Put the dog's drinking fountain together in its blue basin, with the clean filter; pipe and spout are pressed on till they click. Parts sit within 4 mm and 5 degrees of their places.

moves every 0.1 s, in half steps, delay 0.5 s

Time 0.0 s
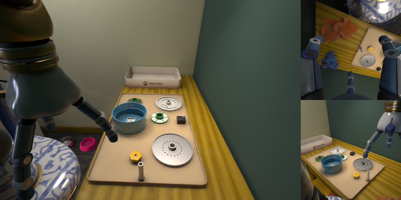C531 R465555299500600500522500598142t500418647i571541647m429541647e384497313

hold
B500502500
B499507500
B498513500
B497520500
B496526500
B494532500
B494536500
B494540499
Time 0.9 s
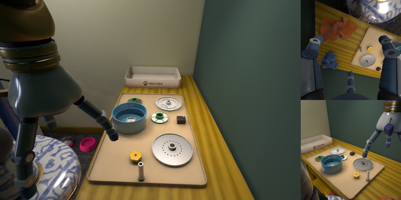C531 R465555301500600500522500598142t500418647i571541647m429541647e385497314

B493544499
B492546500
B492548500
B493548500
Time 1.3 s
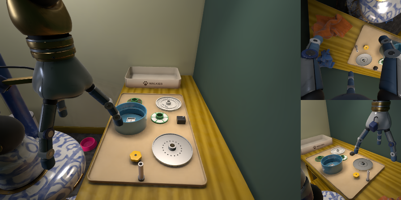C531 R466555313500600500522500598142t500418647i571541647m429541647e385497325

B493547499
B493545500
B493543500
B493540500
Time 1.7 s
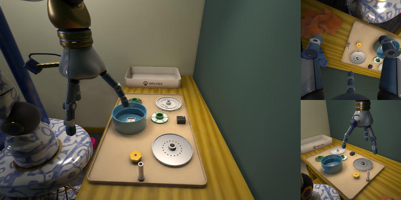C531 R467555332500600500522500598142t500418647i571541647m429541647e386497344

B494535499
B495530500
B496524500
B497518500
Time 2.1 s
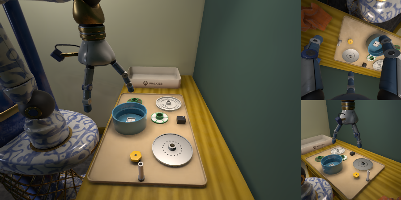C531 R468555352500600500522500598142t500418647i571541647m429541647e387497364

B498512500
hold
hold
hold
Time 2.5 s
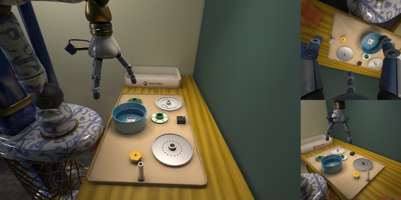C531 R469555367500600500522500598142t500418647i571541647m429541647e388497380

hold
hold
R509506504500502500500t500505500i496498500m504498500
R523514512500506500500t500510500i491495500m509495500
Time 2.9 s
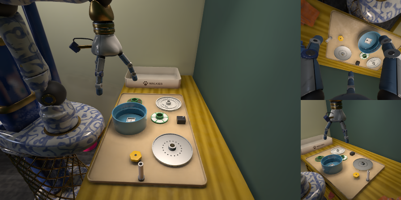C531 R469555372500600500522500598142t500418647i571541647m429541647e389497386

R542526524500512500500t500511500i490494500m510494500
R557538535500520500500t500510500i491495500m509495500
R570546540500530500500t500507500i491495500m509495500
R577552543501536498500t500506500i491495500m509495500
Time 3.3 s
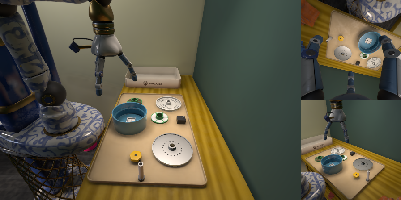C531 R469555371500600500522500598142t500418647i571541647m429541647e389497385

R580554547501542498500t500505500i491495500m509495500
R582552547501548498500t500506500i491495500m509495500
R582552547501552498500t500507500i491494500m509495500
R582554547501554498500t500508500i491494500m509495500
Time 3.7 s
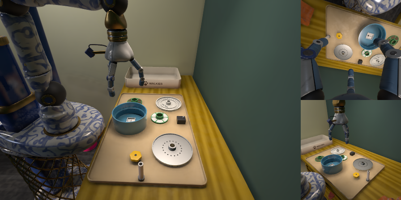C531 R479562377499600500533501594120t500432647i559534647m441534647e397496388

R582554547501554498500t500508500i496498500m504498500
R582554547501556498500t500508500i496498500m504498500
R580554547501556498500t500508500
R580552547501552498500t500502499i490494498m509494498
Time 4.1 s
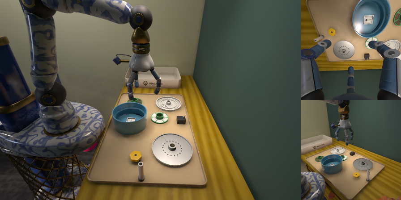C531 R497574387499600500562501578099t500439647i548528647m452528647e414497395

R582552547499548497500t500501500i499499500m501499500
R582554547499546497500t500504499i497498499m504498499e574564540
R583556546502542496500t500503500i504502500m497502500e573570537
R581556545502536496500i503502500
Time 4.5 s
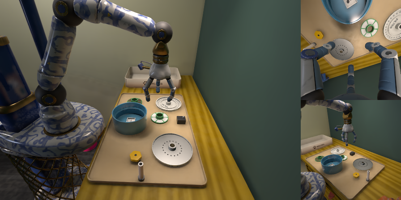C531 R514586396499600500588501547082t500449647i542524647m458524647e433504402

R572562541501526498500
R561568534501516498500
R543562522501508498500
R523548512
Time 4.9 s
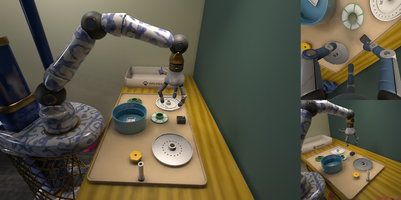C531 R532598406499600499599501513072t500453646i537521646m463522646e450516410

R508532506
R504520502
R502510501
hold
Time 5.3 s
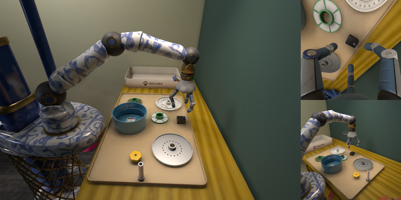C531 R546612414499600500600501496076t500454646i540523646m460523646e464533415

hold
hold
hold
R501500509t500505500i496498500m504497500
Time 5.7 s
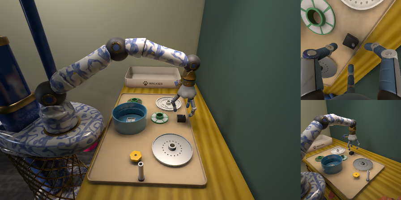C531 R548618415499600500600501496076t500454646i540523646m460523646e468539416

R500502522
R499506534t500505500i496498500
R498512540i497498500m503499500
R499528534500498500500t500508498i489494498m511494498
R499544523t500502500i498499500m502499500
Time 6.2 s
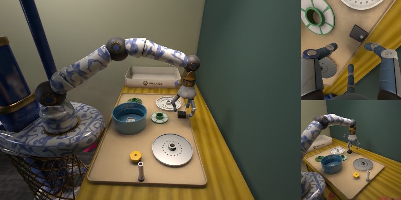C531 R548618415500600500600500496076t500454646i540523646m460523646e468539416

R502546512t500499501m499501501
R500538504i504502501
R499526502t500498500
R500514500
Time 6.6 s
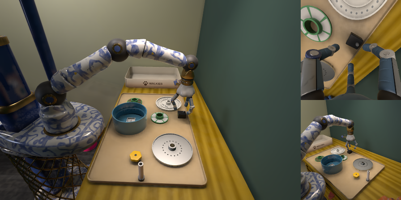C531 R548621423500600500600500496065t500460647i536521646m465520646e468541418

R500506500
R500502500
R500500500
hold
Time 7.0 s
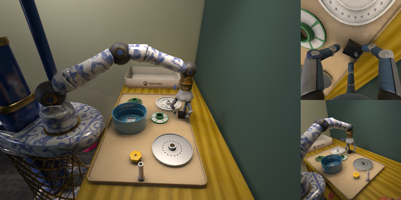C531 R548630425499600500600501497063t500460647i534520646m466520647e469545420

hold
R500500504
R501500509
R502500510
R501500507
hold
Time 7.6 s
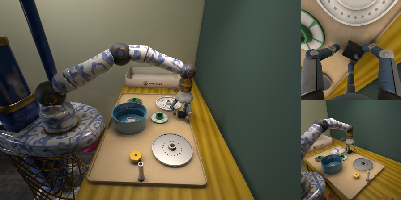C531 R548631425499600500600501497064t500460646i535520647m466520647e469545420

R500500500
hold
hold
Rt500502500i498499500m503498500
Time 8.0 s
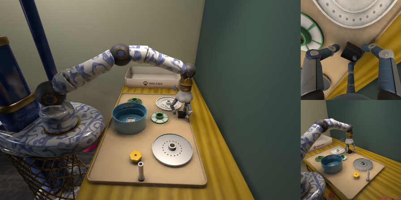C531 R548631427500600500600500497064t500460646i535520647m466520647e470546421

Rt500505500i496498500m505497500
hold
Rt500505500i496498500m505497500
Rt500505500i496497500m505497500
Rt500505500i496497500m505497500
Rt500505500i496498500m505497500
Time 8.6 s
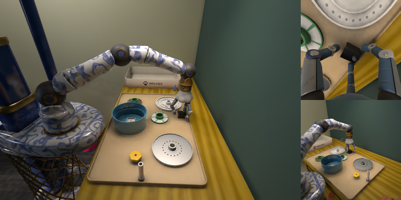C531 R548631427499600500600501497062t500461646i534520647m467519647e470546421

Rt500505500i496498500m505497500
Rt500499500i496498500m500499500
Rt500503499i495497498m505497498
Rt500510497i487493495m513492494
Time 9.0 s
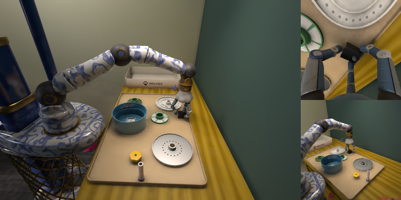C531 R548631427499600500600501497049t500467646i529517647m473516647e470546421

Rt500517494i481489491m521489490
Ri480489491m521489490
Rt500515494
hold
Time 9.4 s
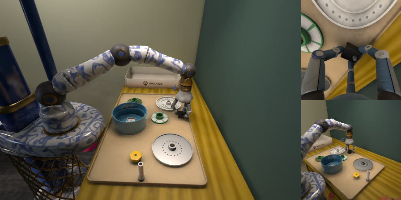C531 R548631427500600500600500497044t500470647i527515647m475514647e470546421

hold
R500492500
R496484498
R486470498
R472458495500504500500
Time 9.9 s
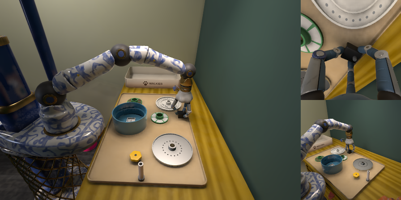C531 R548631427499600500600501497039t500473646i525514646m477513646e470546421

R449446492500520500500
R427442487500538500500
R415446486500554500500e424416516
R411454484499564502500e421428517
R413458485499568502500e426438510
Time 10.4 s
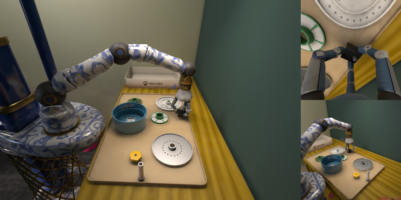C531 R547628427500600500600500497039t500473646i525514646m477513646e468543421

R417460485501570503500e429444505
R422464485501570503500
R424466485498570504500
R421470486498570504500
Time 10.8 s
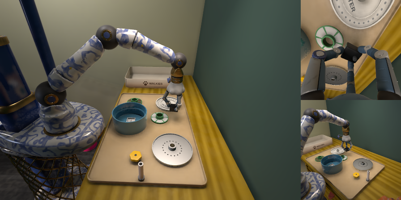C531 R533617424501600500596499472039t500473646i525514646m477513646e455526423

R415476486499570502500
R409484484499570502500
R404496481498566504500i480490491m521490490
R406514482498556504500
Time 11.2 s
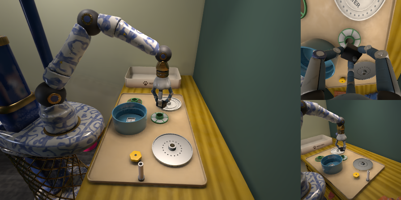C531 R516608422501600501570500428039t500473646i525514646m477513646e439513424

R413530485499544502500
R437536489499526502500e470488479
R462536493e489498500
R482528497
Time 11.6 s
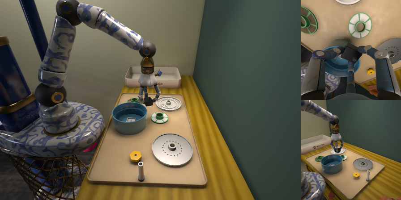C531 R497603419501600500525500403039t500473646i525514646m477513646e423504420

R494518500
R498508499
R500502500
hold
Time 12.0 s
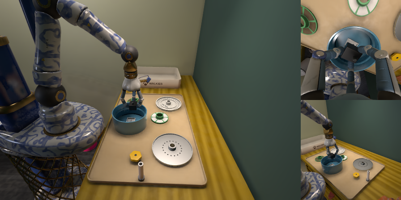C531 R480608415500600500493500400039t500473646i525514646m477514646e412499412

hold
hold
R499510497
R499522497500498500500
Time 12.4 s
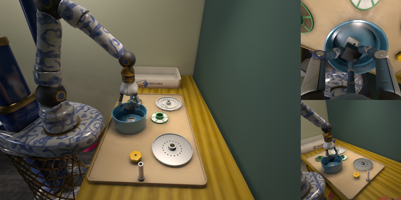C531 R477613415500600500492500400039t500473646i525514646m477514646e413500413

R497534497498498499500
R498544495498496499500
R498546495
R499542497
R498530499i479491491
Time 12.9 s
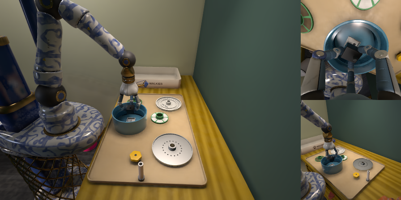C531 R477614415500600500493500400039t500473646i525514646m477514646e413500414

R498522499
R500516500
R500512500
hold
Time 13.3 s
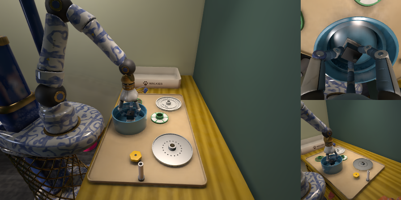C531 R477623414500600499495499400039t500473646i525514646m477514646e418503419

hold
hold
Rt500510496i484493494m516493493
Rt500504499i494497498m506497498
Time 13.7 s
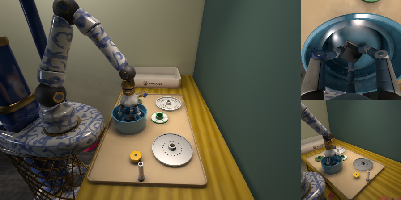C531 R476628414500600499495499400039t500473646i525514646m477514646e422505422

R500498500t500499500i501500500m499500500
Rt500499500i501501500m499500500
Rt500498500i501501500m499501500
R500498500t500498500i501501500m499501500
R501488498
R502472496
R501450492
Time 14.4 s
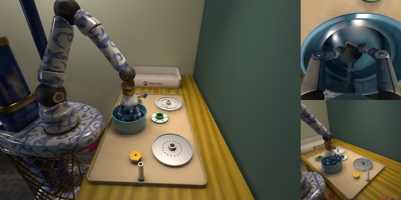C531 R476629414500600499495499400042t500472646i527515646m475514647e422505422

R503434482m499501500
R510428456t500499500m498501500
R515434433
R521452413t500499500
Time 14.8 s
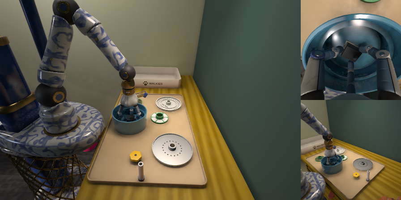C531 R477627414500600499495499400046t500470646i528516646m474515647e422505422

R523472403e512500486
R525482400t500499500e526506500
R525486400
R525488400
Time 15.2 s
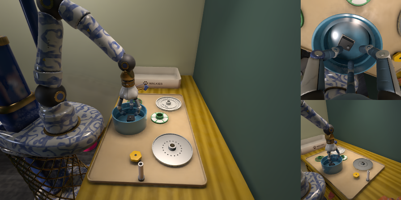C531 R478613407500600499495499400047t500469646i528516646m473516647e415500412

R525488400
R525486398501500498500
R525486398
R525486398
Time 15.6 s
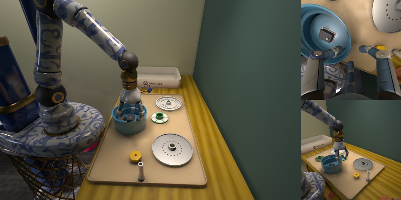C531 R483607386500600500495500400048t500468646i528516646m472516647e416499407

R524488402
R523492403
R523500410
R519510430
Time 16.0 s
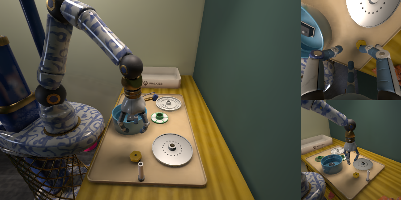C531 R488604364500600501495501400049t500468646i528516646m472516647e427502405

R511518453
R506518476
R502516490
hold
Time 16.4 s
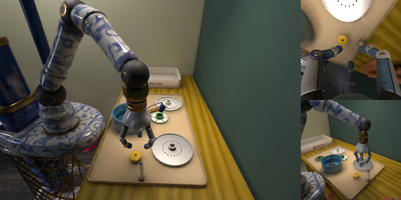C531 R492602343499600501495501400049t500468646i528516646m472516647e439507399

hold
hold
hold
hold
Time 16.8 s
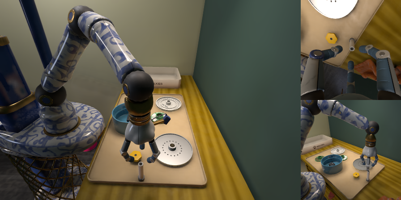C531 R495606334499600501495501400049t500468646i528516646m472516647e447512394

R500510500t500504500i496498500m505497500
R499522497
R498538495t500504500i496498500
R496548494t500504500i496498500m505497499
R497548497t500504500i496498500m505497500
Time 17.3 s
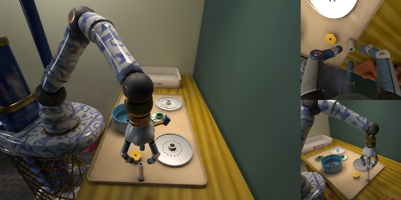C531 R494607334500600500495500400049t500468646i528516646m472516647e448512393

R498538499t500504500i496498500
R498526499t500504500i496498500m504498500
R500516500t500504500i496498500m504497500
R500508500t500504500i496497500m504497500
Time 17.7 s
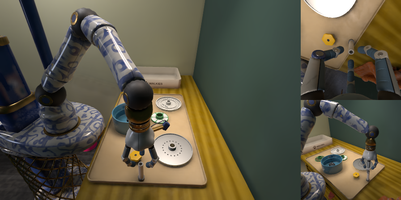C531 R494613333500600500495500400039t500472646i524514646m477514647e449514393

Rt500504500i496497500m504498500
Rt500504500i496497500m505498500
Rt500504500i496498500m505498500
Rt500504501i496498500m505497500
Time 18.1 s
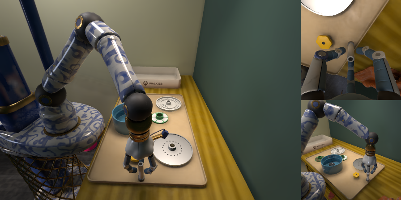C531 R494620333500600500495500400029t500477646i520512646m482511647e453516391

Rt500504501i496498500m505497500
Rt500504498i494496497m507496496
Rt500514492i481489488m519489487
Rt500523485i470483476m529483475
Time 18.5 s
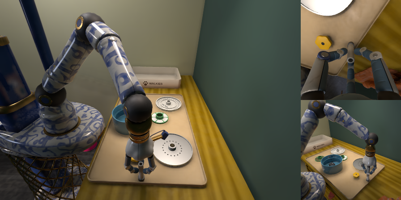C531 R494621333500600500495500400018t500482646i515509647m486508647e453517391

Rt500525483i468483473m531482473
Rt500524484m529482475
R499494502m528482476
R498486504i469482474e496496509
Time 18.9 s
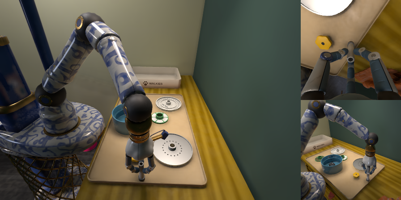C531 R494621333500600500495500400014t500484647i514507647m489507647e453517391

R496472514e487488516
R493460527e473478523
R486452548
R482452573
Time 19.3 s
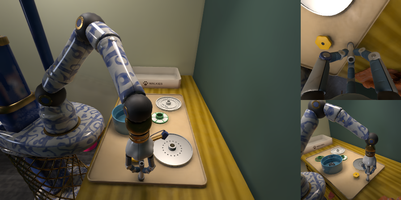C531 R494621333500600500495500400010t500486645i513507646m491506645e453517391

R479456587
R477462592
R476466594
R477466597
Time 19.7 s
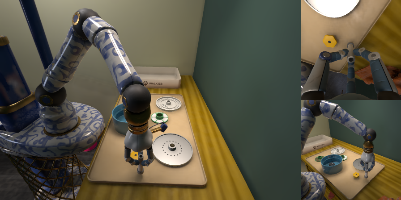C531 R493614337500600500495500400010t500486645i513507646m491506645e450514394

R478466595
R478466595e424476490
R475468596501500503500m527482477
R475474596
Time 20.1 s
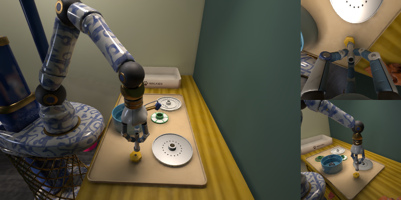C531 R489605356501600500495500400010t500486645i513507646m491506645e435505402

R477480597
R476486598
R477496597
R478506588
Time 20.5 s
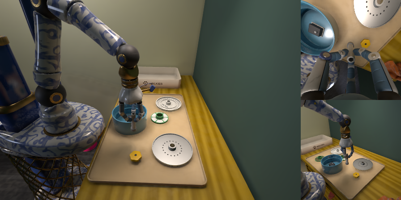C531 R484597377501600500495500400010t500486645i513507646m491506645e417498403

R484518565
R491524542
R496522520
R497518507
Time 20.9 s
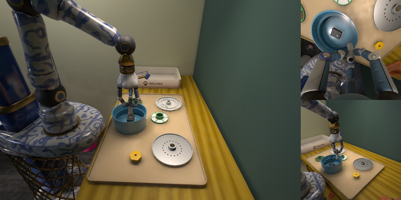C531 R479594398500600500495500400010t500486645i512507646m491506645e406496392

hold
Rt501524485i469481473
hold
hold
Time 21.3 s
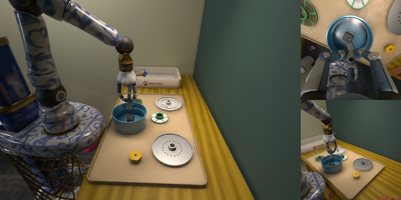C531 R476598411500600500495500400010t500486645i512507646m491506645e406496394

hold
R500512500499500497500
R500526500498500495500
R500540500499500493500
R500544500501500492500t501524485m526482478
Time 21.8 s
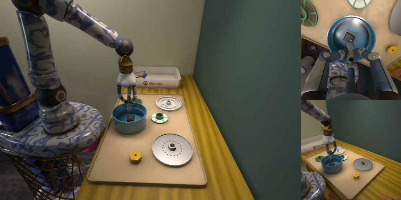C531 R476599411500600500495500400010t500486645i513507646m491506645e407496396

R498538499
R498528499
R500522500
R500518500498500499500
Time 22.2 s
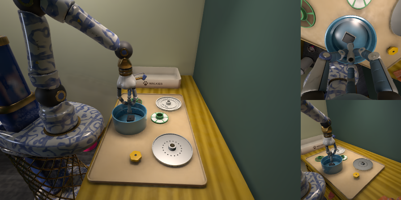C531 R476603411502600499495499400010t500486645i513507646m491506645e407496397

R500518500
R500522500500500500500
R500526500i470483475m529483475
R502528501e513510531
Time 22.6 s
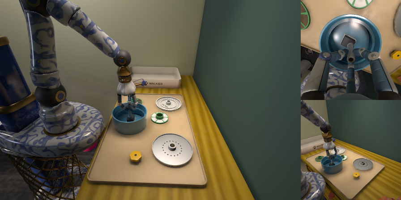C531 R476611411505600500495500400010t500486645i513507646m491506645e409497402

R502524501
hold
Ri472480477m528484478
hold
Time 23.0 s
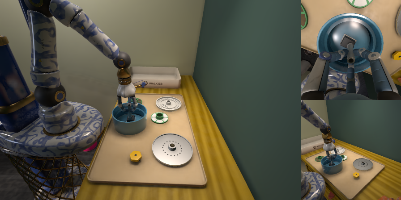C531 R476613411506600499495500400010t500485645i512507645m491505645e411497405

hold
R502520501
R502524501
R504524502
hold
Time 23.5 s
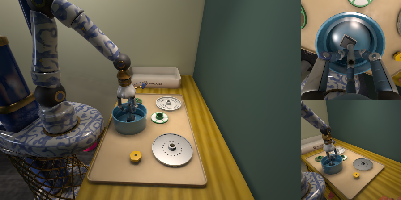C531 R476614411506600499495500400009t500485645i510509644m492504643e411498407

hold
R501510503
R502490501t500516490i485484486m518491486
R498476499t500517489i484484485m519491485
R498482499t500494504i510499506m493506507
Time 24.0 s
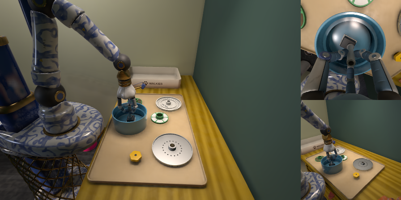C531 R476615411506600499495500400009t500485645i509510644m491504643e412498408

R500490500t500497504i507497506m495505507
Rt500499503m496504506
Rt500504501i499495501m501502503
Rt500506500i496496500
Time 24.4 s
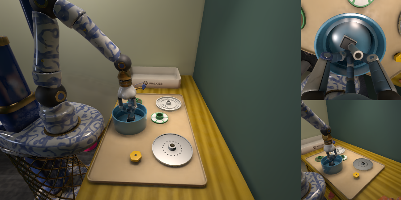C531 R476615411506600499495500400000t500490643i501508641m498499640e412499408

Rt500506500i495496500m503499500
Rt500500499i502500499m496503499
R496500498501500503500t500493499i507504498m491505499
R494500498500500504500t500487499i512507498m487508499
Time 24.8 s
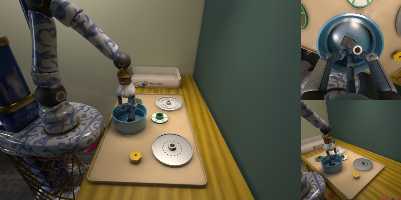C531 R476613411506600499495500400005t500487647i509506647m494503647e410498406

R493500497500500506500t500483500i515509500m484509500
R494500498501500507500
R495500496m493504500
R495500496501500503500
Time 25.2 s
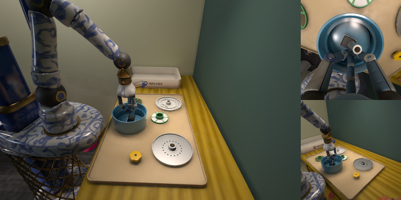C531 R476613411505600499495500400002t500490647i508505648m493504647e410498406

Ri502500500
Ri501500500
hold
hold
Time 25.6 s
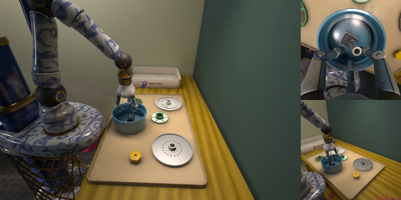C531 R475613410501600500495500400036t500473647i522513647m477513647e411498407

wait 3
R500488500t500495500i505503500m495503500
R500470500t500489500i510506500m491506500
R501446503m491506500
R510428506t500493500
R525430517
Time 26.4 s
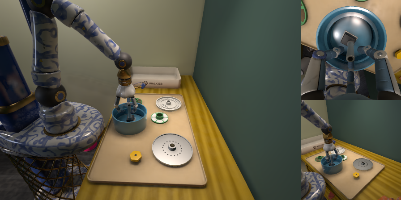C531 R474613410500600500495500400040t500472647i524514647m476514647e411498406

R540444534t500499500
R558472553
R573498563
R582518569
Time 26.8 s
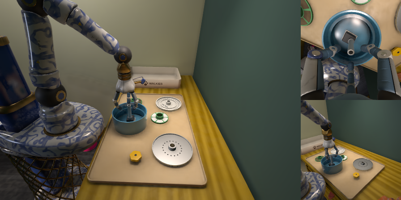C531 R474605411500600500495501400059t500462647i533519647m468519647e408497400

R582528567
R581530566
R580530568
R580530568
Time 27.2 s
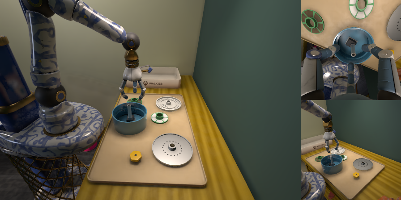C531 R485595419500600500495500400063t500460647i534520647m466520647e410497404

R580530568
R582530567
R581532566
R578536563
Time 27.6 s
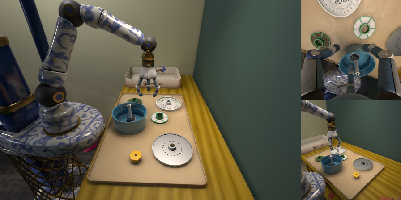C531 R502601433499600500495500400063t500460647i534520647m466520647e424507426

R571538558
R555540545
R535538530
R518528514
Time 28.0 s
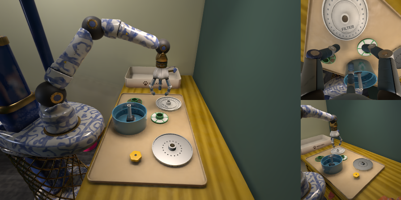C531 R520607448499600500495499400063t500460647i534520647m466520647e439521437

R509518504
R504508502
R500504500
hold
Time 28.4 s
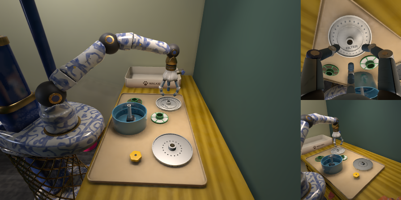C531 R533616459499600500495500400063t500460647i534520647m466520647e453538440

hold
hold
R498508499t500505500i495497500m504497500
R496520498
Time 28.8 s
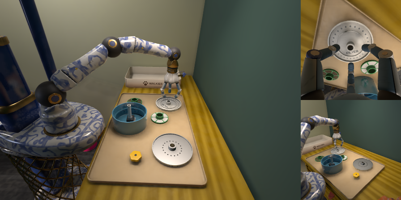C531 R534619460500600500495500400063t500460647i534520647m466520647e456542441

R496536500t500505500i495497500m504497500e496512514
R496546500t500505500i495497500m505497500
R496544498498500499500t500505500i495497500
R498534499t500505500i495497500m505498500
R498524499t500505500i495497500m505498500
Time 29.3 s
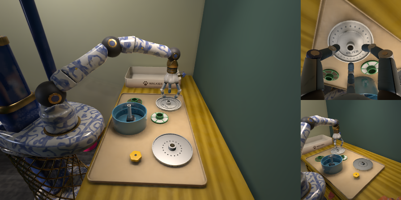C531 R534620460500600501495501400061t500461647i533519647m466520647e456542441

R500514500t500505500i495497500m505497500
Rt500505500i495497500m504497500
Rt500505500i495497500m504497500
Rt500505500i495497500m505497500
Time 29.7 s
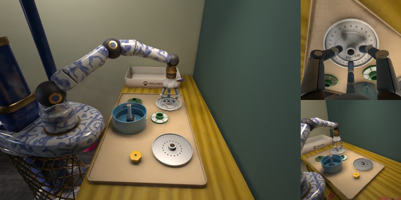C531 R533629460500600500495500400047t500468647i527516647m472516647e455545443

Rt500505500i495497500m505497500
R500500500t500501500i499499500m502499500
Rt500506497i491495495m508496496
Rt500512494i484490491m515491492
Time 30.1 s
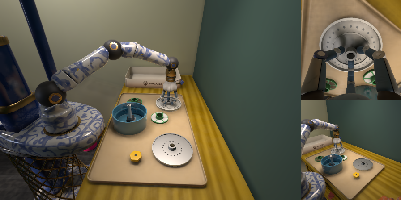C531 R533632460500600500495500400035t500475647i521512647m477513647e456546444

Rt500515493i481489489m518490490
Rt500511495i485491492m514492493
R499492497
R497484497
R490470492
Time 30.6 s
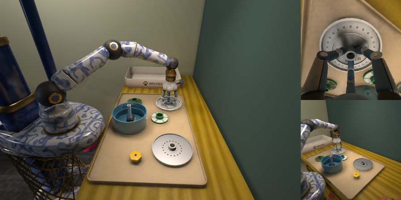C531 R533632460500600500495500400027t500478647i518511647m481511647e456546444

R483456484
R465442470t500512495i484491492m515492492
R449434457t500513494i482490490m517490491
R439436448t500515493i480489488m519489489
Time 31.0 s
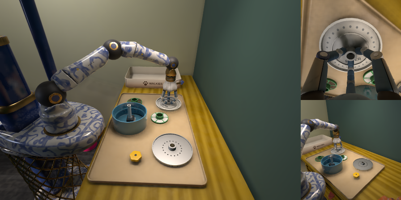C531 R533632459500600500495500400026t500479646i517510647m481511646e456546444

R434440444t500516493i480488488m520489489
R433442442499500502500
R432442441
R432444441
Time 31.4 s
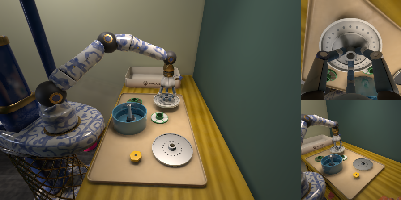C531 R528621455501600500495500400025t500479646i517510647m481511646e451537443

R432444441e436444456
R430448438e435448449
R429452438
R426460434
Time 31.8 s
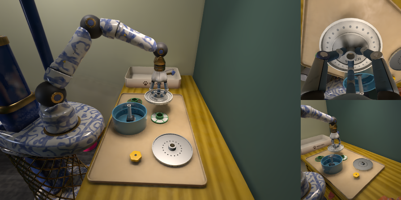C531 R514608443501600500495500400025t500480646i517510646m482511646e438520437

R425472432
R426488434
R430504438
R448518454
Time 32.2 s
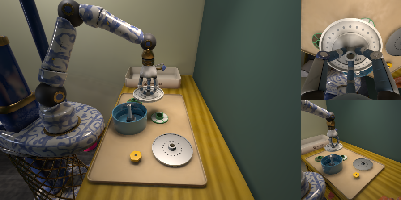C531 R499597430501600500495500400025t500480646i517510646m482511646e423507426

R469524472
R484522487
R493516495499500502500
R499508497
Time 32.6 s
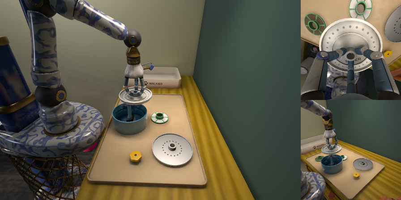C531 R483592417501600501495501400025t500480646i517510646m482511646e410498406

R500502500
hold
hold
hold
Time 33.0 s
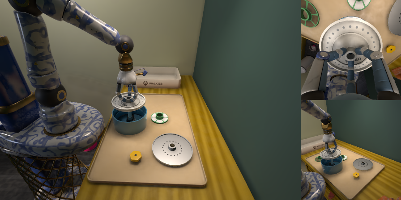C531 R476597411500600500495500400025t500480646i517510646m482511646e406496394

R500508500
R500518500
R502522501
R502522501
R499532502
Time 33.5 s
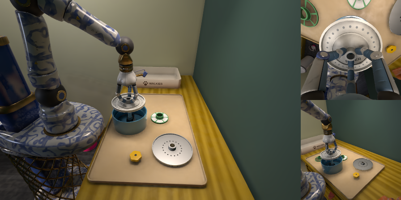C531 R476598411500600500495500400025t500480646i517510646m482511646e406496395

R499542502i480489489m519488489
R502548501
R500550500
R500544500
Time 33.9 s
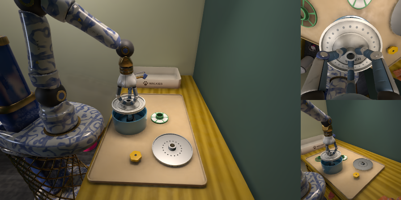C531 R477601411500600500495500400025t500480646i517510646m482511646e407496399

R500536500501500498500
R500524500
R500514500
R500506500
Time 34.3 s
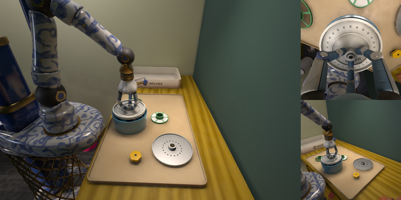C531 R477610411500600500495500400025t500480646i517510646m481510646e411498407

hold
hold
Rt500508497i490494495m510494495
Rt500499500i499500500m501500500
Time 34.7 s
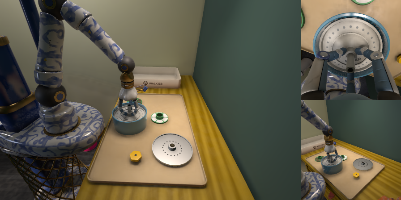C531 R477618411500600500495500400025t500480646i517510646m481510646e416500414

R498500499i501500500m499500500
Rt500499500i501501500m499501500
Rt500498500i501501500m498501500
R500498500t500498500i502501500m498501500
R500488500t500491500i509505500m493504500e492498499
R500474500t500487500i513507500m489507500e483494489
R504450502t500483500i516509500m485509500
R508430501t500486500i513507500m487508500
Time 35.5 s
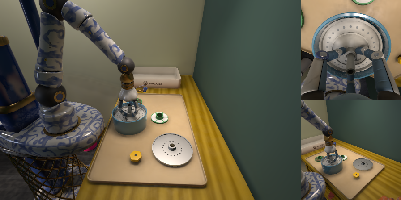C531 R477619411500600500495500400029t500477647i519511647m479511646e416500414

R518420503m492505500
R534422508
R556444517
R573472522
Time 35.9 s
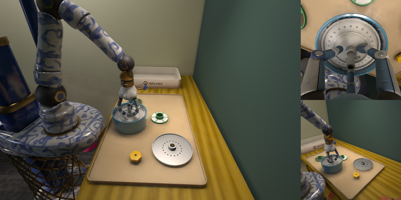C531 R477615411500600500495500400050t500467647i528516647m472516647e414500413

R586502527
R592524528
R592538528
R588548528
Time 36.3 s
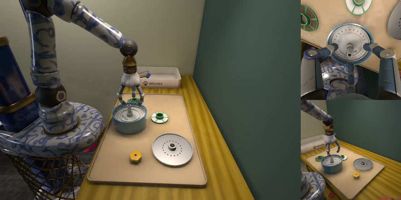C531 R482598413501600500495500400072t500456647i538522647m462522647e409497404

R579556524
R565562521
R542556513
R524546506
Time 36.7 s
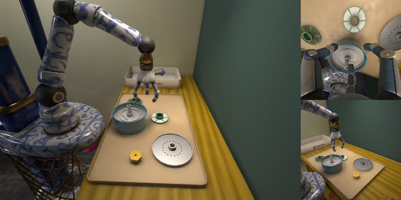C531 R501600418500600500495500400073t500455647i538522647m461522647e423505421

R510532502
R504520502
hold
R500502500
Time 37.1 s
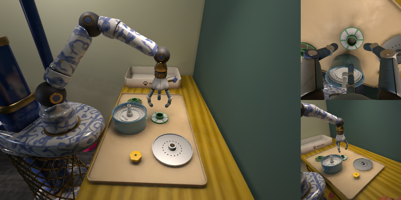C531 R516612423499600500495500400073t500455647i538522647m461522647e439517430

R500500500
hold
hold
R497508497500492500500t500505500i495497500m504497500
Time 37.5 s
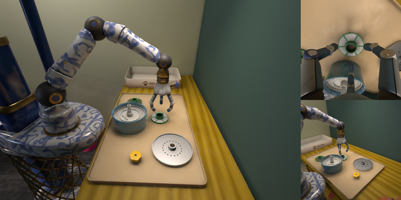C531 R518619424500600500495500400073t500455647i538522647m461522647e444521432

R495520496500482500500
R493534495500468500500t500505500m504497500e508508501
R493542495500460500500t500505500i495497500m505498500
R495540496500472500500t500505500i495497500m505498500
R496534498t500505500i495497500m505498500
R498526499t500505500i495497500m504497500
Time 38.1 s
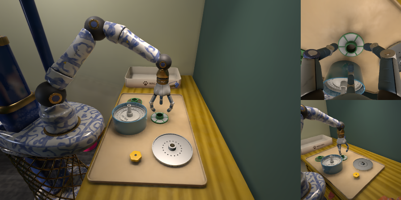C531 R518619423500600500497500400072t500456647i538522647m462522647e444521432

R500516500t500505500i495497500m504497500
Rt500505500i495497500m504497500
Rt500505500i495497500m505497500
R500500500t500505500i495497500m505498500
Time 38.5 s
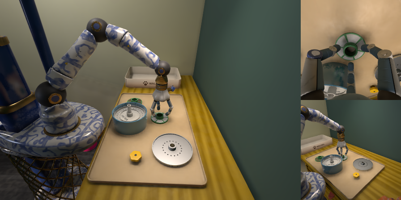C531 R517627422500600500520500402058t500463647i531518647m468519647e446523432

Rt500505500i495497500m505498500
Rt500500499i499500500m505497500
Rt500504498i494496497m505497498
Rt500511496i486492493m512493494
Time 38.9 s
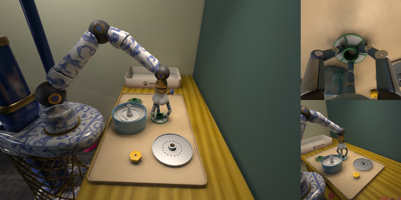C531 R516631422500600500520500402045t500469647i526515647m472516647e448525432

Rt500514495i484491492m514492493
R500498500
R500492500t500512496
R500484500
R500468500
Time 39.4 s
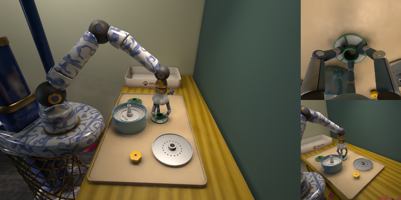C531 R516631422500600500520500402038t500472646i523513647m477513647e448525432

R498450499
R496426498
R493408497
R477404493t500513495i485490493m515492493
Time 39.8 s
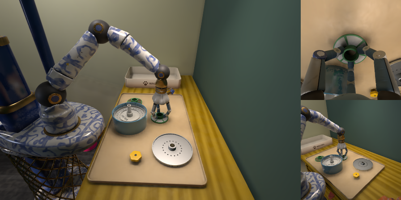C531 R516631422500600500520500402036t500473646i522513646m477513646e447524432

R460410487t500514495i483489492m517490492
R437426480t500516494i481488491m519489491
R419444475t500517493i480487489m520489490e420448462
R408460472
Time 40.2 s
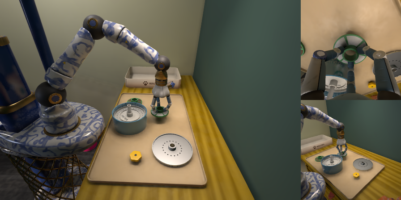C531 R516618422500600500520500402036t500473646i522513646m477513646e443520430

R403472472
R404482471
R409490473
R431502480
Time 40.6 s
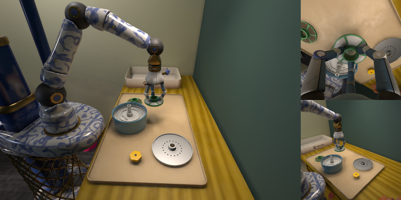C531 R506600419501600500520500402036t500474646i522513646m477513646e431509423

R452514486
R474518494
R488514497t500511496i486491494m513492494
R496508498
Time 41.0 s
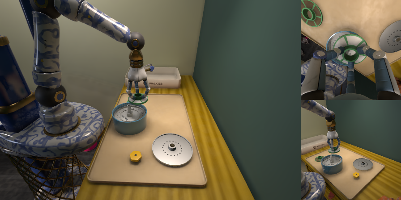C531 R486594414501600501520500402036t500474646i522512646m478513646e413499408

hold
hold
hold
hold
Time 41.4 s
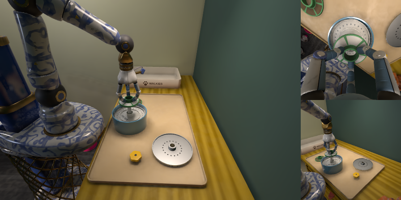C531 R477596411500600500520500402036t500474646i522512646m478513646e406496394

R500514500
R502530501
R501546503
R501556503503498499500t500513495i484490492m514491493
R500552500t500514494i482489491m516490492
R500540500t500516494i480488490m518489491
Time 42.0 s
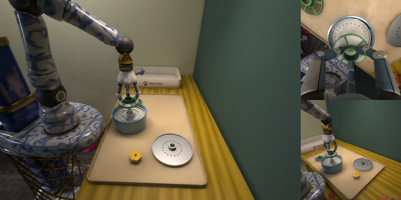C531 R476597411500600500520500402036t500473646i522513647m477513646e406496394

R500534500t500517493i480487489m519488490
R500532500
R500526500t500511495i486490493m513492494
R500518500t500512496
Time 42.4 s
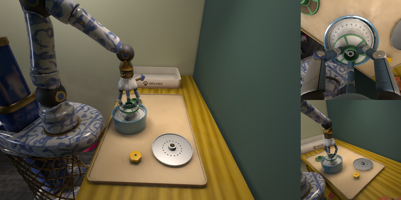C531 R477607411500600501521501402036t500473646i522513647m477513646e410497403

hold
Ri486491494
Rt500514494i484490492m515491493
Rt500516494i482489491m517490492
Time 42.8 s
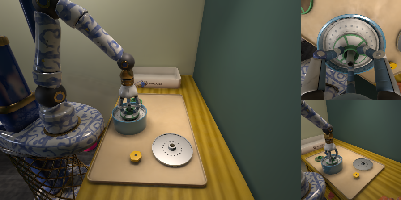C531 R477615411500600501521501402036t500474646i522512646m477513646e414499410

Rt500517493i480488490m519488491
hold
Rt500513495i485490493m515491493
Rt500504498i495497498m505497498
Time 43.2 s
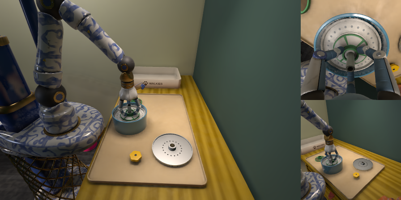C531 R477617411500600501521501402036t500473646i522512646m477513646e415500411

Rt500499500i501500500m500501500
Rt500499500i501501500m499501500
Rt500498500i501501500m499501500
Rt500498500i502501500m498501500
R500496500t500494500i506503500m495503500
R500484500t500489500i511506500m490505500
R501468498m491505500
R502442496i506504500
R508422492
R519418482i501501500
R535428469
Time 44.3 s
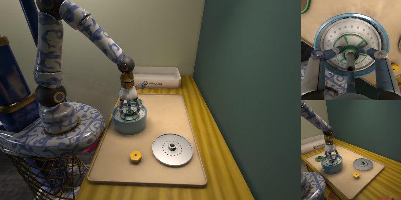C531 R477617411500600501521501402044t500469646i525514647m474515646e415500411

R556456454e525508539
R572486441e557518576
R584510435
R584524429498502499500
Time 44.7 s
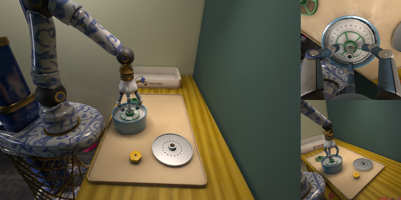C531 R477605411501600501521501402064t500460646i534520647m466520646e409497402

R583532431
R582536433
R581538430
R581540432
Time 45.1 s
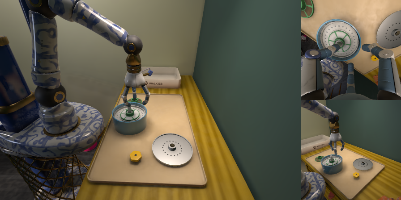C531 R488595402500600501521501402065t500459646i535520647m465520646e414499407

R579542436
R573546440
R556546454499500497500
R537542470
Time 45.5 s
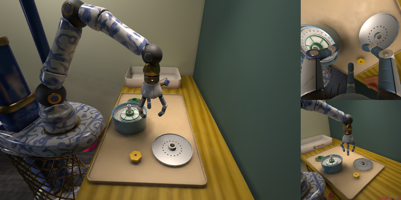C531 R506602386499600501520501402065t500459646i535520647m465520646e436508415

R517530485
R507520494499500497500
R503510499
hold
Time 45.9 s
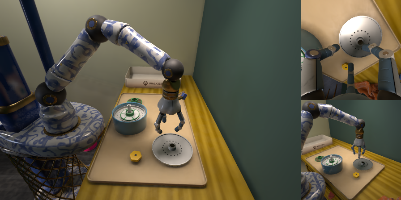C531 R522611372499600501520501402065t500459646i535520647m465520646e455521410

hold
hold
hold
R498508499t500505500i496497500m504498500
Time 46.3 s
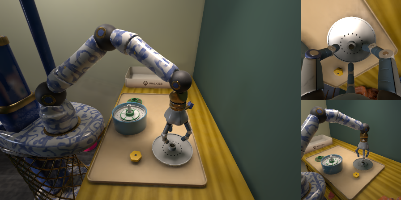C531 R527618368500600500520500402065t500459646i535520647m465520646e461526407

R499520497
R499534497i495497500m504498500
R499544497t500504500i495498500m504498500
R499542497t500504500i495498500m504498500
R499534497t500504500i495498500m504498500
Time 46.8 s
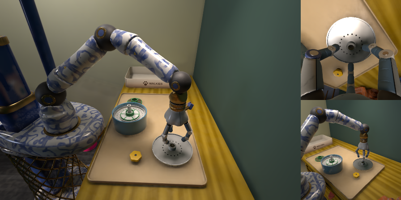C531 R527619368500600500520500402065t500460646i535520647m465520646e461526407

R500522500t500504500i496497500m504498500
R499514502t500504500i496497500m504498500
Rt500504500i496497500m504498500
Rt500504500i495498500m504498500
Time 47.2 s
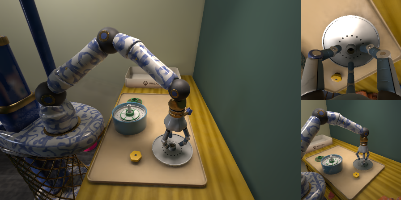C531 R527627367500600500521500402052t500466646i529517647m470517646e463529407

Rt500504500i495498500m503498500
Rt500504500i495497500m504498500
Rt500504500i496497500m503498500
Rt500504500i500500499m504498500
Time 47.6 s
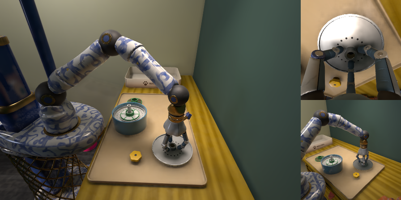C531 R527631367500600500520500402042t500471646i524514647m475515646e465531407

Rt500501500i498499499m501499500
Rt500508497i488493494m511494495
Rt500514493i480488489m518489490
R500494500t500514493i480488489m518489490
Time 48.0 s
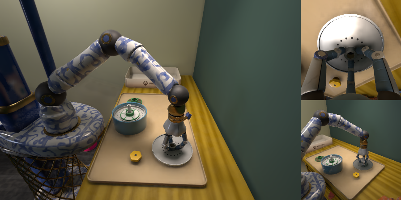C531 R527631367500600500520500402032t500476646i519511647m479513646e465531407

R497482501i481489490e495496507
R491464507
R481448514
R467428527t500514494i481489489m519490490
R453418539t500517492i478487487m522488488
R444418546t500519491i476486485m524487486
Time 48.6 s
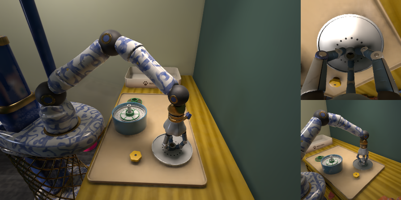C531 R527631367500600500520500402027t500478646i517510646m480511646e465531407

R441422549i475485484m525486485
R437424552
R434428555e413450511
R430438559
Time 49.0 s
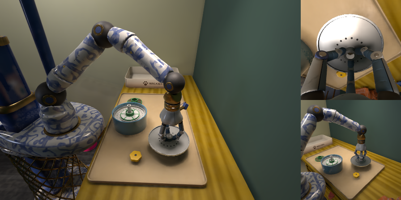C531 R522618371501600500520500402027t500478646i517510646m480511646e458524410

R425450564
R419466568
R417480569
R417494569500500504500
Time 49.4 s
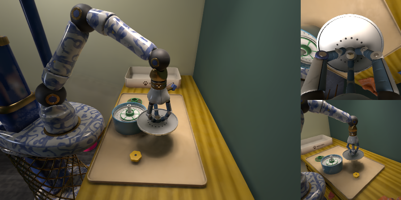C531 R509601383501600500520500402027t500478646i517510646m481511646e440510413

R423508565
R439518552
R459522535
R477522519
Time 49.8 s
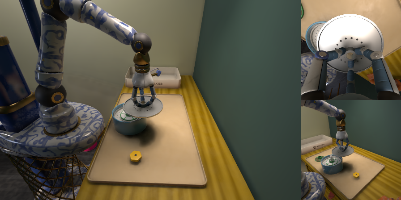C531 R493592397501600500520499402027t500478646i517510646m481511646e419500410

R491518507
R497508501
hold
hold
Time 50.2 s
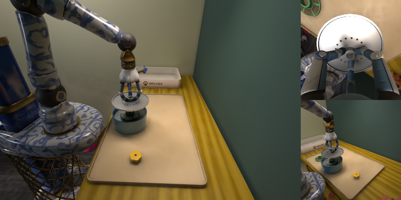C531 R479594409500600500520500402027t500478646i517510646m481511646e407496395

hold
hold
R500508500501500498500
R502516501
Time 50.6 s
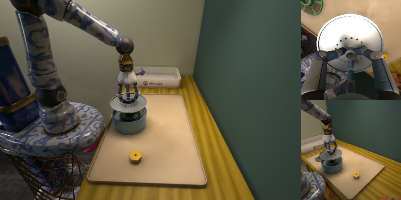C531 R477598411500600500520500402027t500478646i517510646m481511646e406496395

R502518501499500497500
R502520501
R500530500
R499538502
R499536502
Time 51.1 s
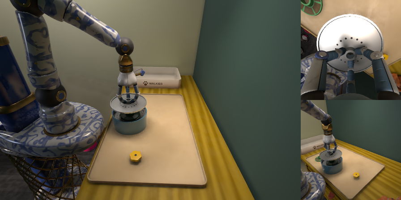C531 R476599411500600500520500402027t500478646i517510646m481511646e406496395

R500530500t500520490i475486485m525487485e513506536
R500522500
R500514500
hold
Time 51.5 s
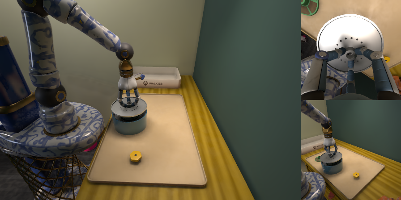C531 R477605411501600500520499402027t500478646i517510646m481511646e408497400

hold
R500502500
hold
hold
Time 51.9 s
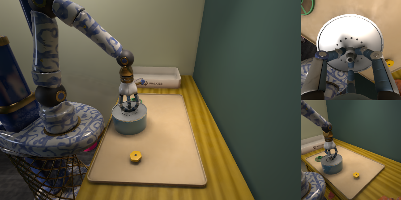C531 R477611411501600500520499402027t500478646i517510646m481512646e411498408

Rt500510496i486492494m513493494
Rt500499500i499500500m501500500
Ri501500500m499500500
Rt500499500i501501500m499501500
Rt500499500i501501500m499501500
R500498500t500498500i502501500m498501500
R500486500t500490500i510506499m492504500
R500472496t500485500i514508499m488507500
R502454486t500482501i517510500m484509501
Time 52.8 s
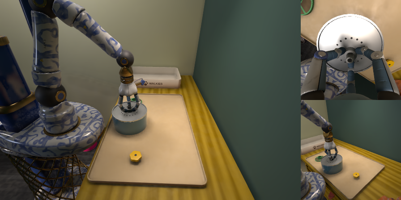C531 R477611411502600500520499402030t500476646i519511647m479512646e411498408

R505440472t500487500i514508500m487507500
R512444446500506500500t500492500
R517458423500514500500
R519484408499520502500
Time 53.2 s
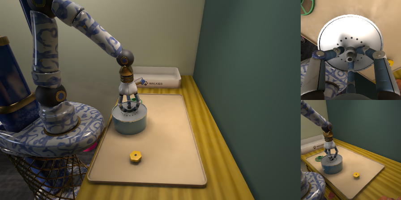C531 R477609411501600500520499402042t500470646i524514646m475515646e411498407

R521508403499522502500
R523524403499526502500
R522534405499528502500
R522540407500526500500
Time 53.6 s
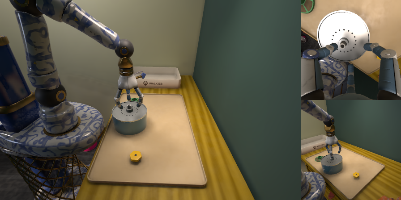C531 R479598402502600500517500402075t500454646i539523646m461523646e407496395

R521544409498524499500
R519546413498518499500
R517548423498514499500
R512546444
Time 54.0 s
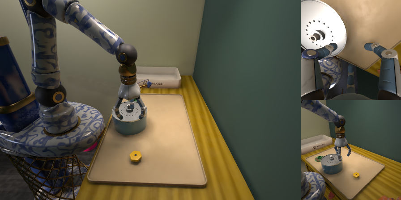C531 R483600382500600501499501400077t500454646i540523646m460523646e412497401

R508538466
R503526482
R500516494
R500508500
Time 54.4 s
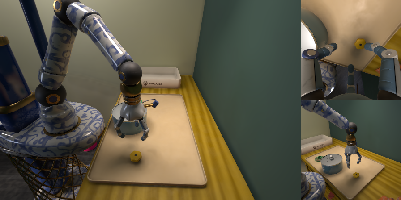C531 R487610362499600501484501401077t500454646i540523646m460523646e431504407

hold
hold
hold
hold
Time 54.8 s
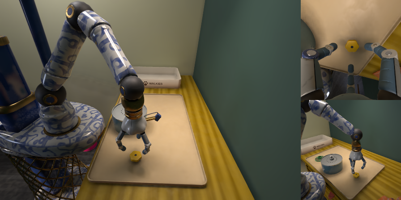C531 R488618355499600500482500402077t500454646i540523646m460523646e441509405

R499508497t500505500i496498500m504498500
R500518496
R498532495500498500500t500505500i496498500m504498500
R498542495t500504500i496498500m504498500
R498538495501498498500t500504500i496498500m504498500
R499530497t500504500i496498500m504497500
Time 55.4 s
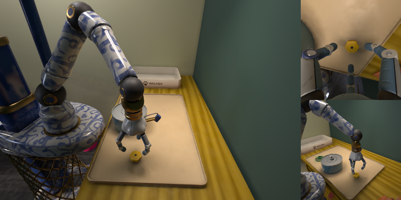C531 R488619355500600500482500402077t500454646i540523646m460523646e441509405

R500522500t500504500i496498500m504497500
R500514500t500504500i496498500m504498500
R500506500t500504500i496497500m504498500
Rt500504500i496497500m504498500
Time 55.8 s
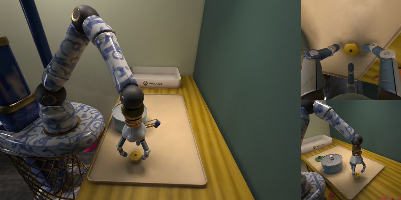C531 R487626354500600500483500401066t500460646i536521646m464521646e445512404

Rt500504500i496498500m504498500
Rt500504500i496498500m504498500
Rt500504500i496498500m504498500
Rt500504500i496498500m504498500
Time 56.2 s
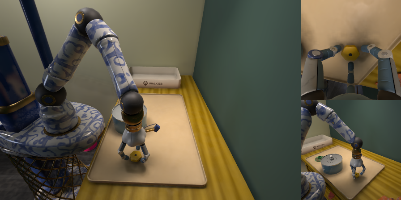C531 R487630354500600500483500401055t500465646i531518646m469518646e448513402

Rt500499500i496498500m499500500
Rt500501500i500499500m501499500
Rt500511496i488492495m514491494
Rt500522491i476486487m527484486
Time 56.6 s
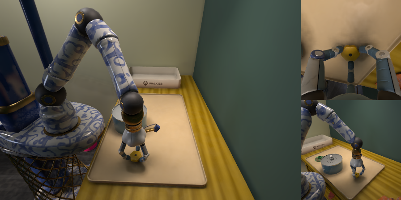C531 R487630354500600500483500401045t500470646i527516646m473516646e448513402

Rt500528486i467482479m534480478
Rm532481480
Rt500526487
hold
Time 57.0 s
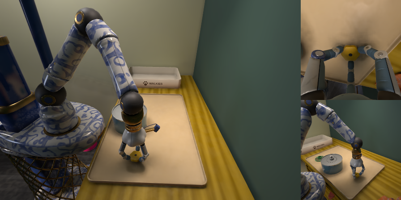C531 R487630354500600500483500401043t500470647i525514647m474515647e448513402

hold
R499494502
R498484504
R496468514e477488519
R494450526
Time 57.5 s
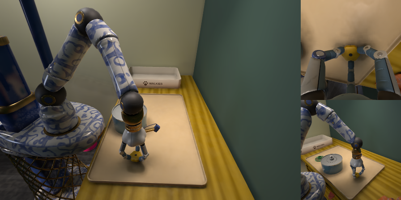C531 R487630354500600500483500401038t500473645i523513646m476514646e448513402

R488436549499500502500
R484430569
R480432583
R481434587
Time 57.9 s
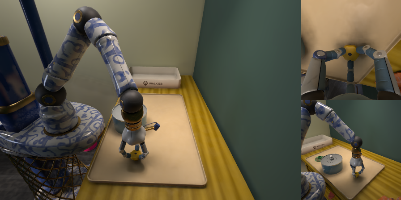C531 R487628355500600500483500401034t500477644i523511645m476513646e447513403

R480436589
R482436590e415472475
R479436591501500503500e423476442
R479438591e439484377
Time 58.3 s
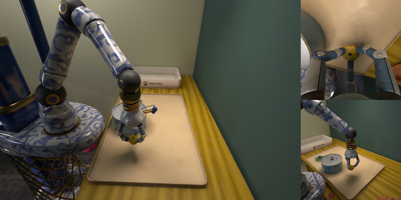C531 R485614367500600500483500401034t500477644i523511645m476513646e434506408

R479442587e464496363
R483444582500500500500e484504413
R484462574e496502472
R488484556e500500504
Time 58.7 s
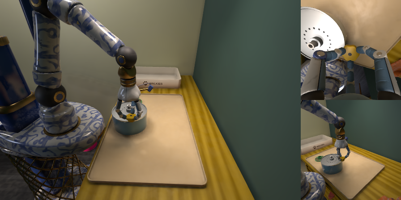C531 R481600386501600500483500401034t500477644i523511645m476513646e414498406

R493502532e503498514
R498512514e503500514
hold
hold
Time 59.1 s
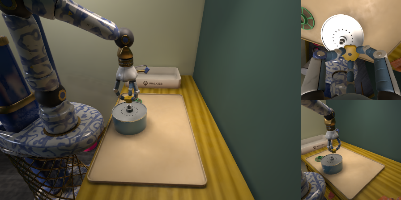C531 R478588405501600499484500401034t500477644i523511645m476513646e404497383

Rt500521489i468486481
hold
hold
R498512499507500499500
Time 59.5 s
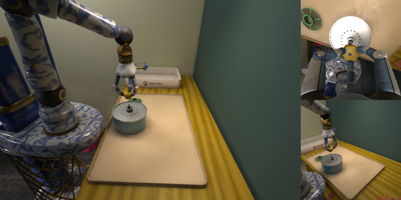C531 R477589411500600500483500401034t500477644i523511645m476513646e405496385

R498526499516500498500
R499538497521500496500
R501546498523500497500
R500542500516500498500
R500530500e509498519
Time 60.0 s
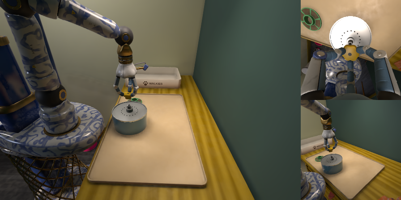C531 R477589411500600500483500401034t500477644i523511645m476513646e405497385

R500522500e510498517
R500520500e508500516
R500522500e510502508
R500520500t500522489i469487482e513502495
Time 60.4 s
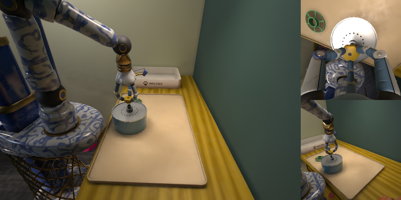C531 R476596411502599514484514402034t500477644i523511645m476513646e405497383

R497526501i470485482
R497528503
R497530503
hold
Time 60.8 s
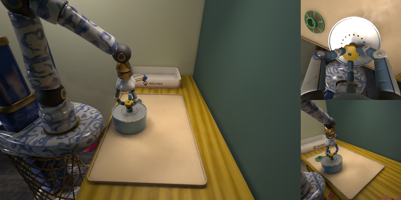C531 R476602411503599516484517403034t500477644i522510645m476512645e407497387

hold
hold
hold
hold
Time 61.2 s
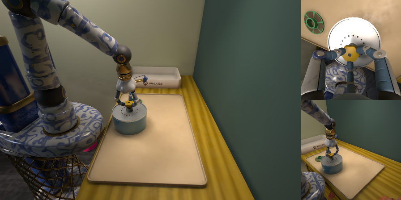C531 R477602411504598517484518403034t500477644i522510644m475512644e409497386

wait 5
R495516502t500512496i482491493m519490493
R495508502t500501500i498499500m502499500
R496502505t500499499i500501500m500501500
R494500504t500498500i501501500m499501500e495498507
R495500502t500497500i501501500e496498498
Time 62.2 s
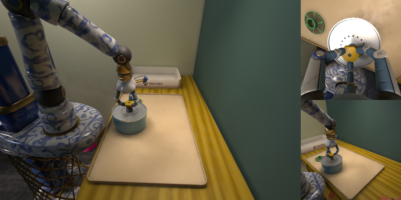C531 R477602411504598518484518403034t500477643i522510644m475512644e409497385

R498498499t500497501i501501500m499501500
R499488502t500488502i509506501m493505501e494498498
R500476500t500478503i515511502m487509502e488498486
R499456497498500499500t500477503i518512502m483511502e483500463
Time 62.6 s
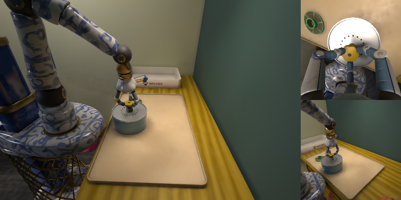C531 R477602411503598517484517403037t500476643i523511644m474513644e407497389

R498438499496500500500t500480501i518512501m482511501e482504451
R500426500486500503500t500487500i513508500m488508500e485504468
R500424500479500504500t500493500m493505500
R501438503479500504500
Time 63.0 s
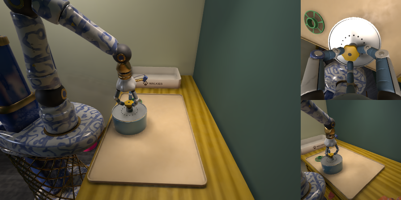C531 R477601411503599516484517403044t500471644i526513645m472514645e407497388

R499456502486500503500i501501500
R500472500492500503500
R500482500
R500492500
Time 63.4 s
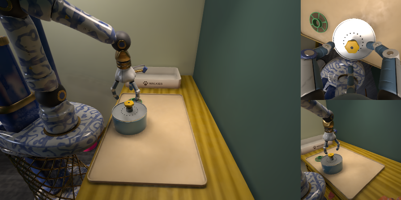C531 R476589411502599512484512402093t500445646i547526647m453527647e403497380

hold
hold
hold
hold
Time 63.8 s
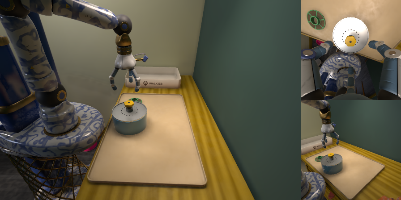C531 R476578411500600501483501401099t500442647i550528646m450529647e402497381

hold
hold
hold
hold
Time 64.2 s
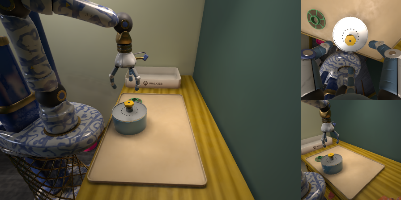C531 R476577411500600501483501401099t500442647i550529646m450529647e402497381

hold
hold
hold
hold
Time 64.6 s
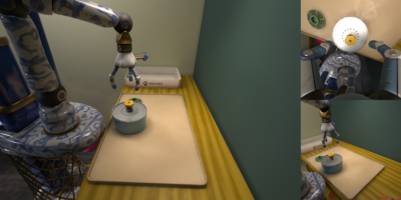C531 R476577411500600501483501401099t500442647i550529646m450529647e402497381

hold
hold
hold
hold
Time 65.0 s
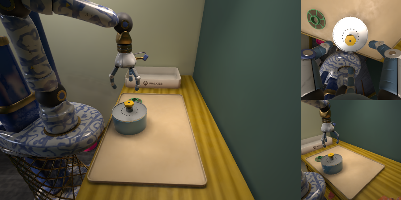C531 R476577411500600501483501401099t500442647i550529646m450529647e402497381

done
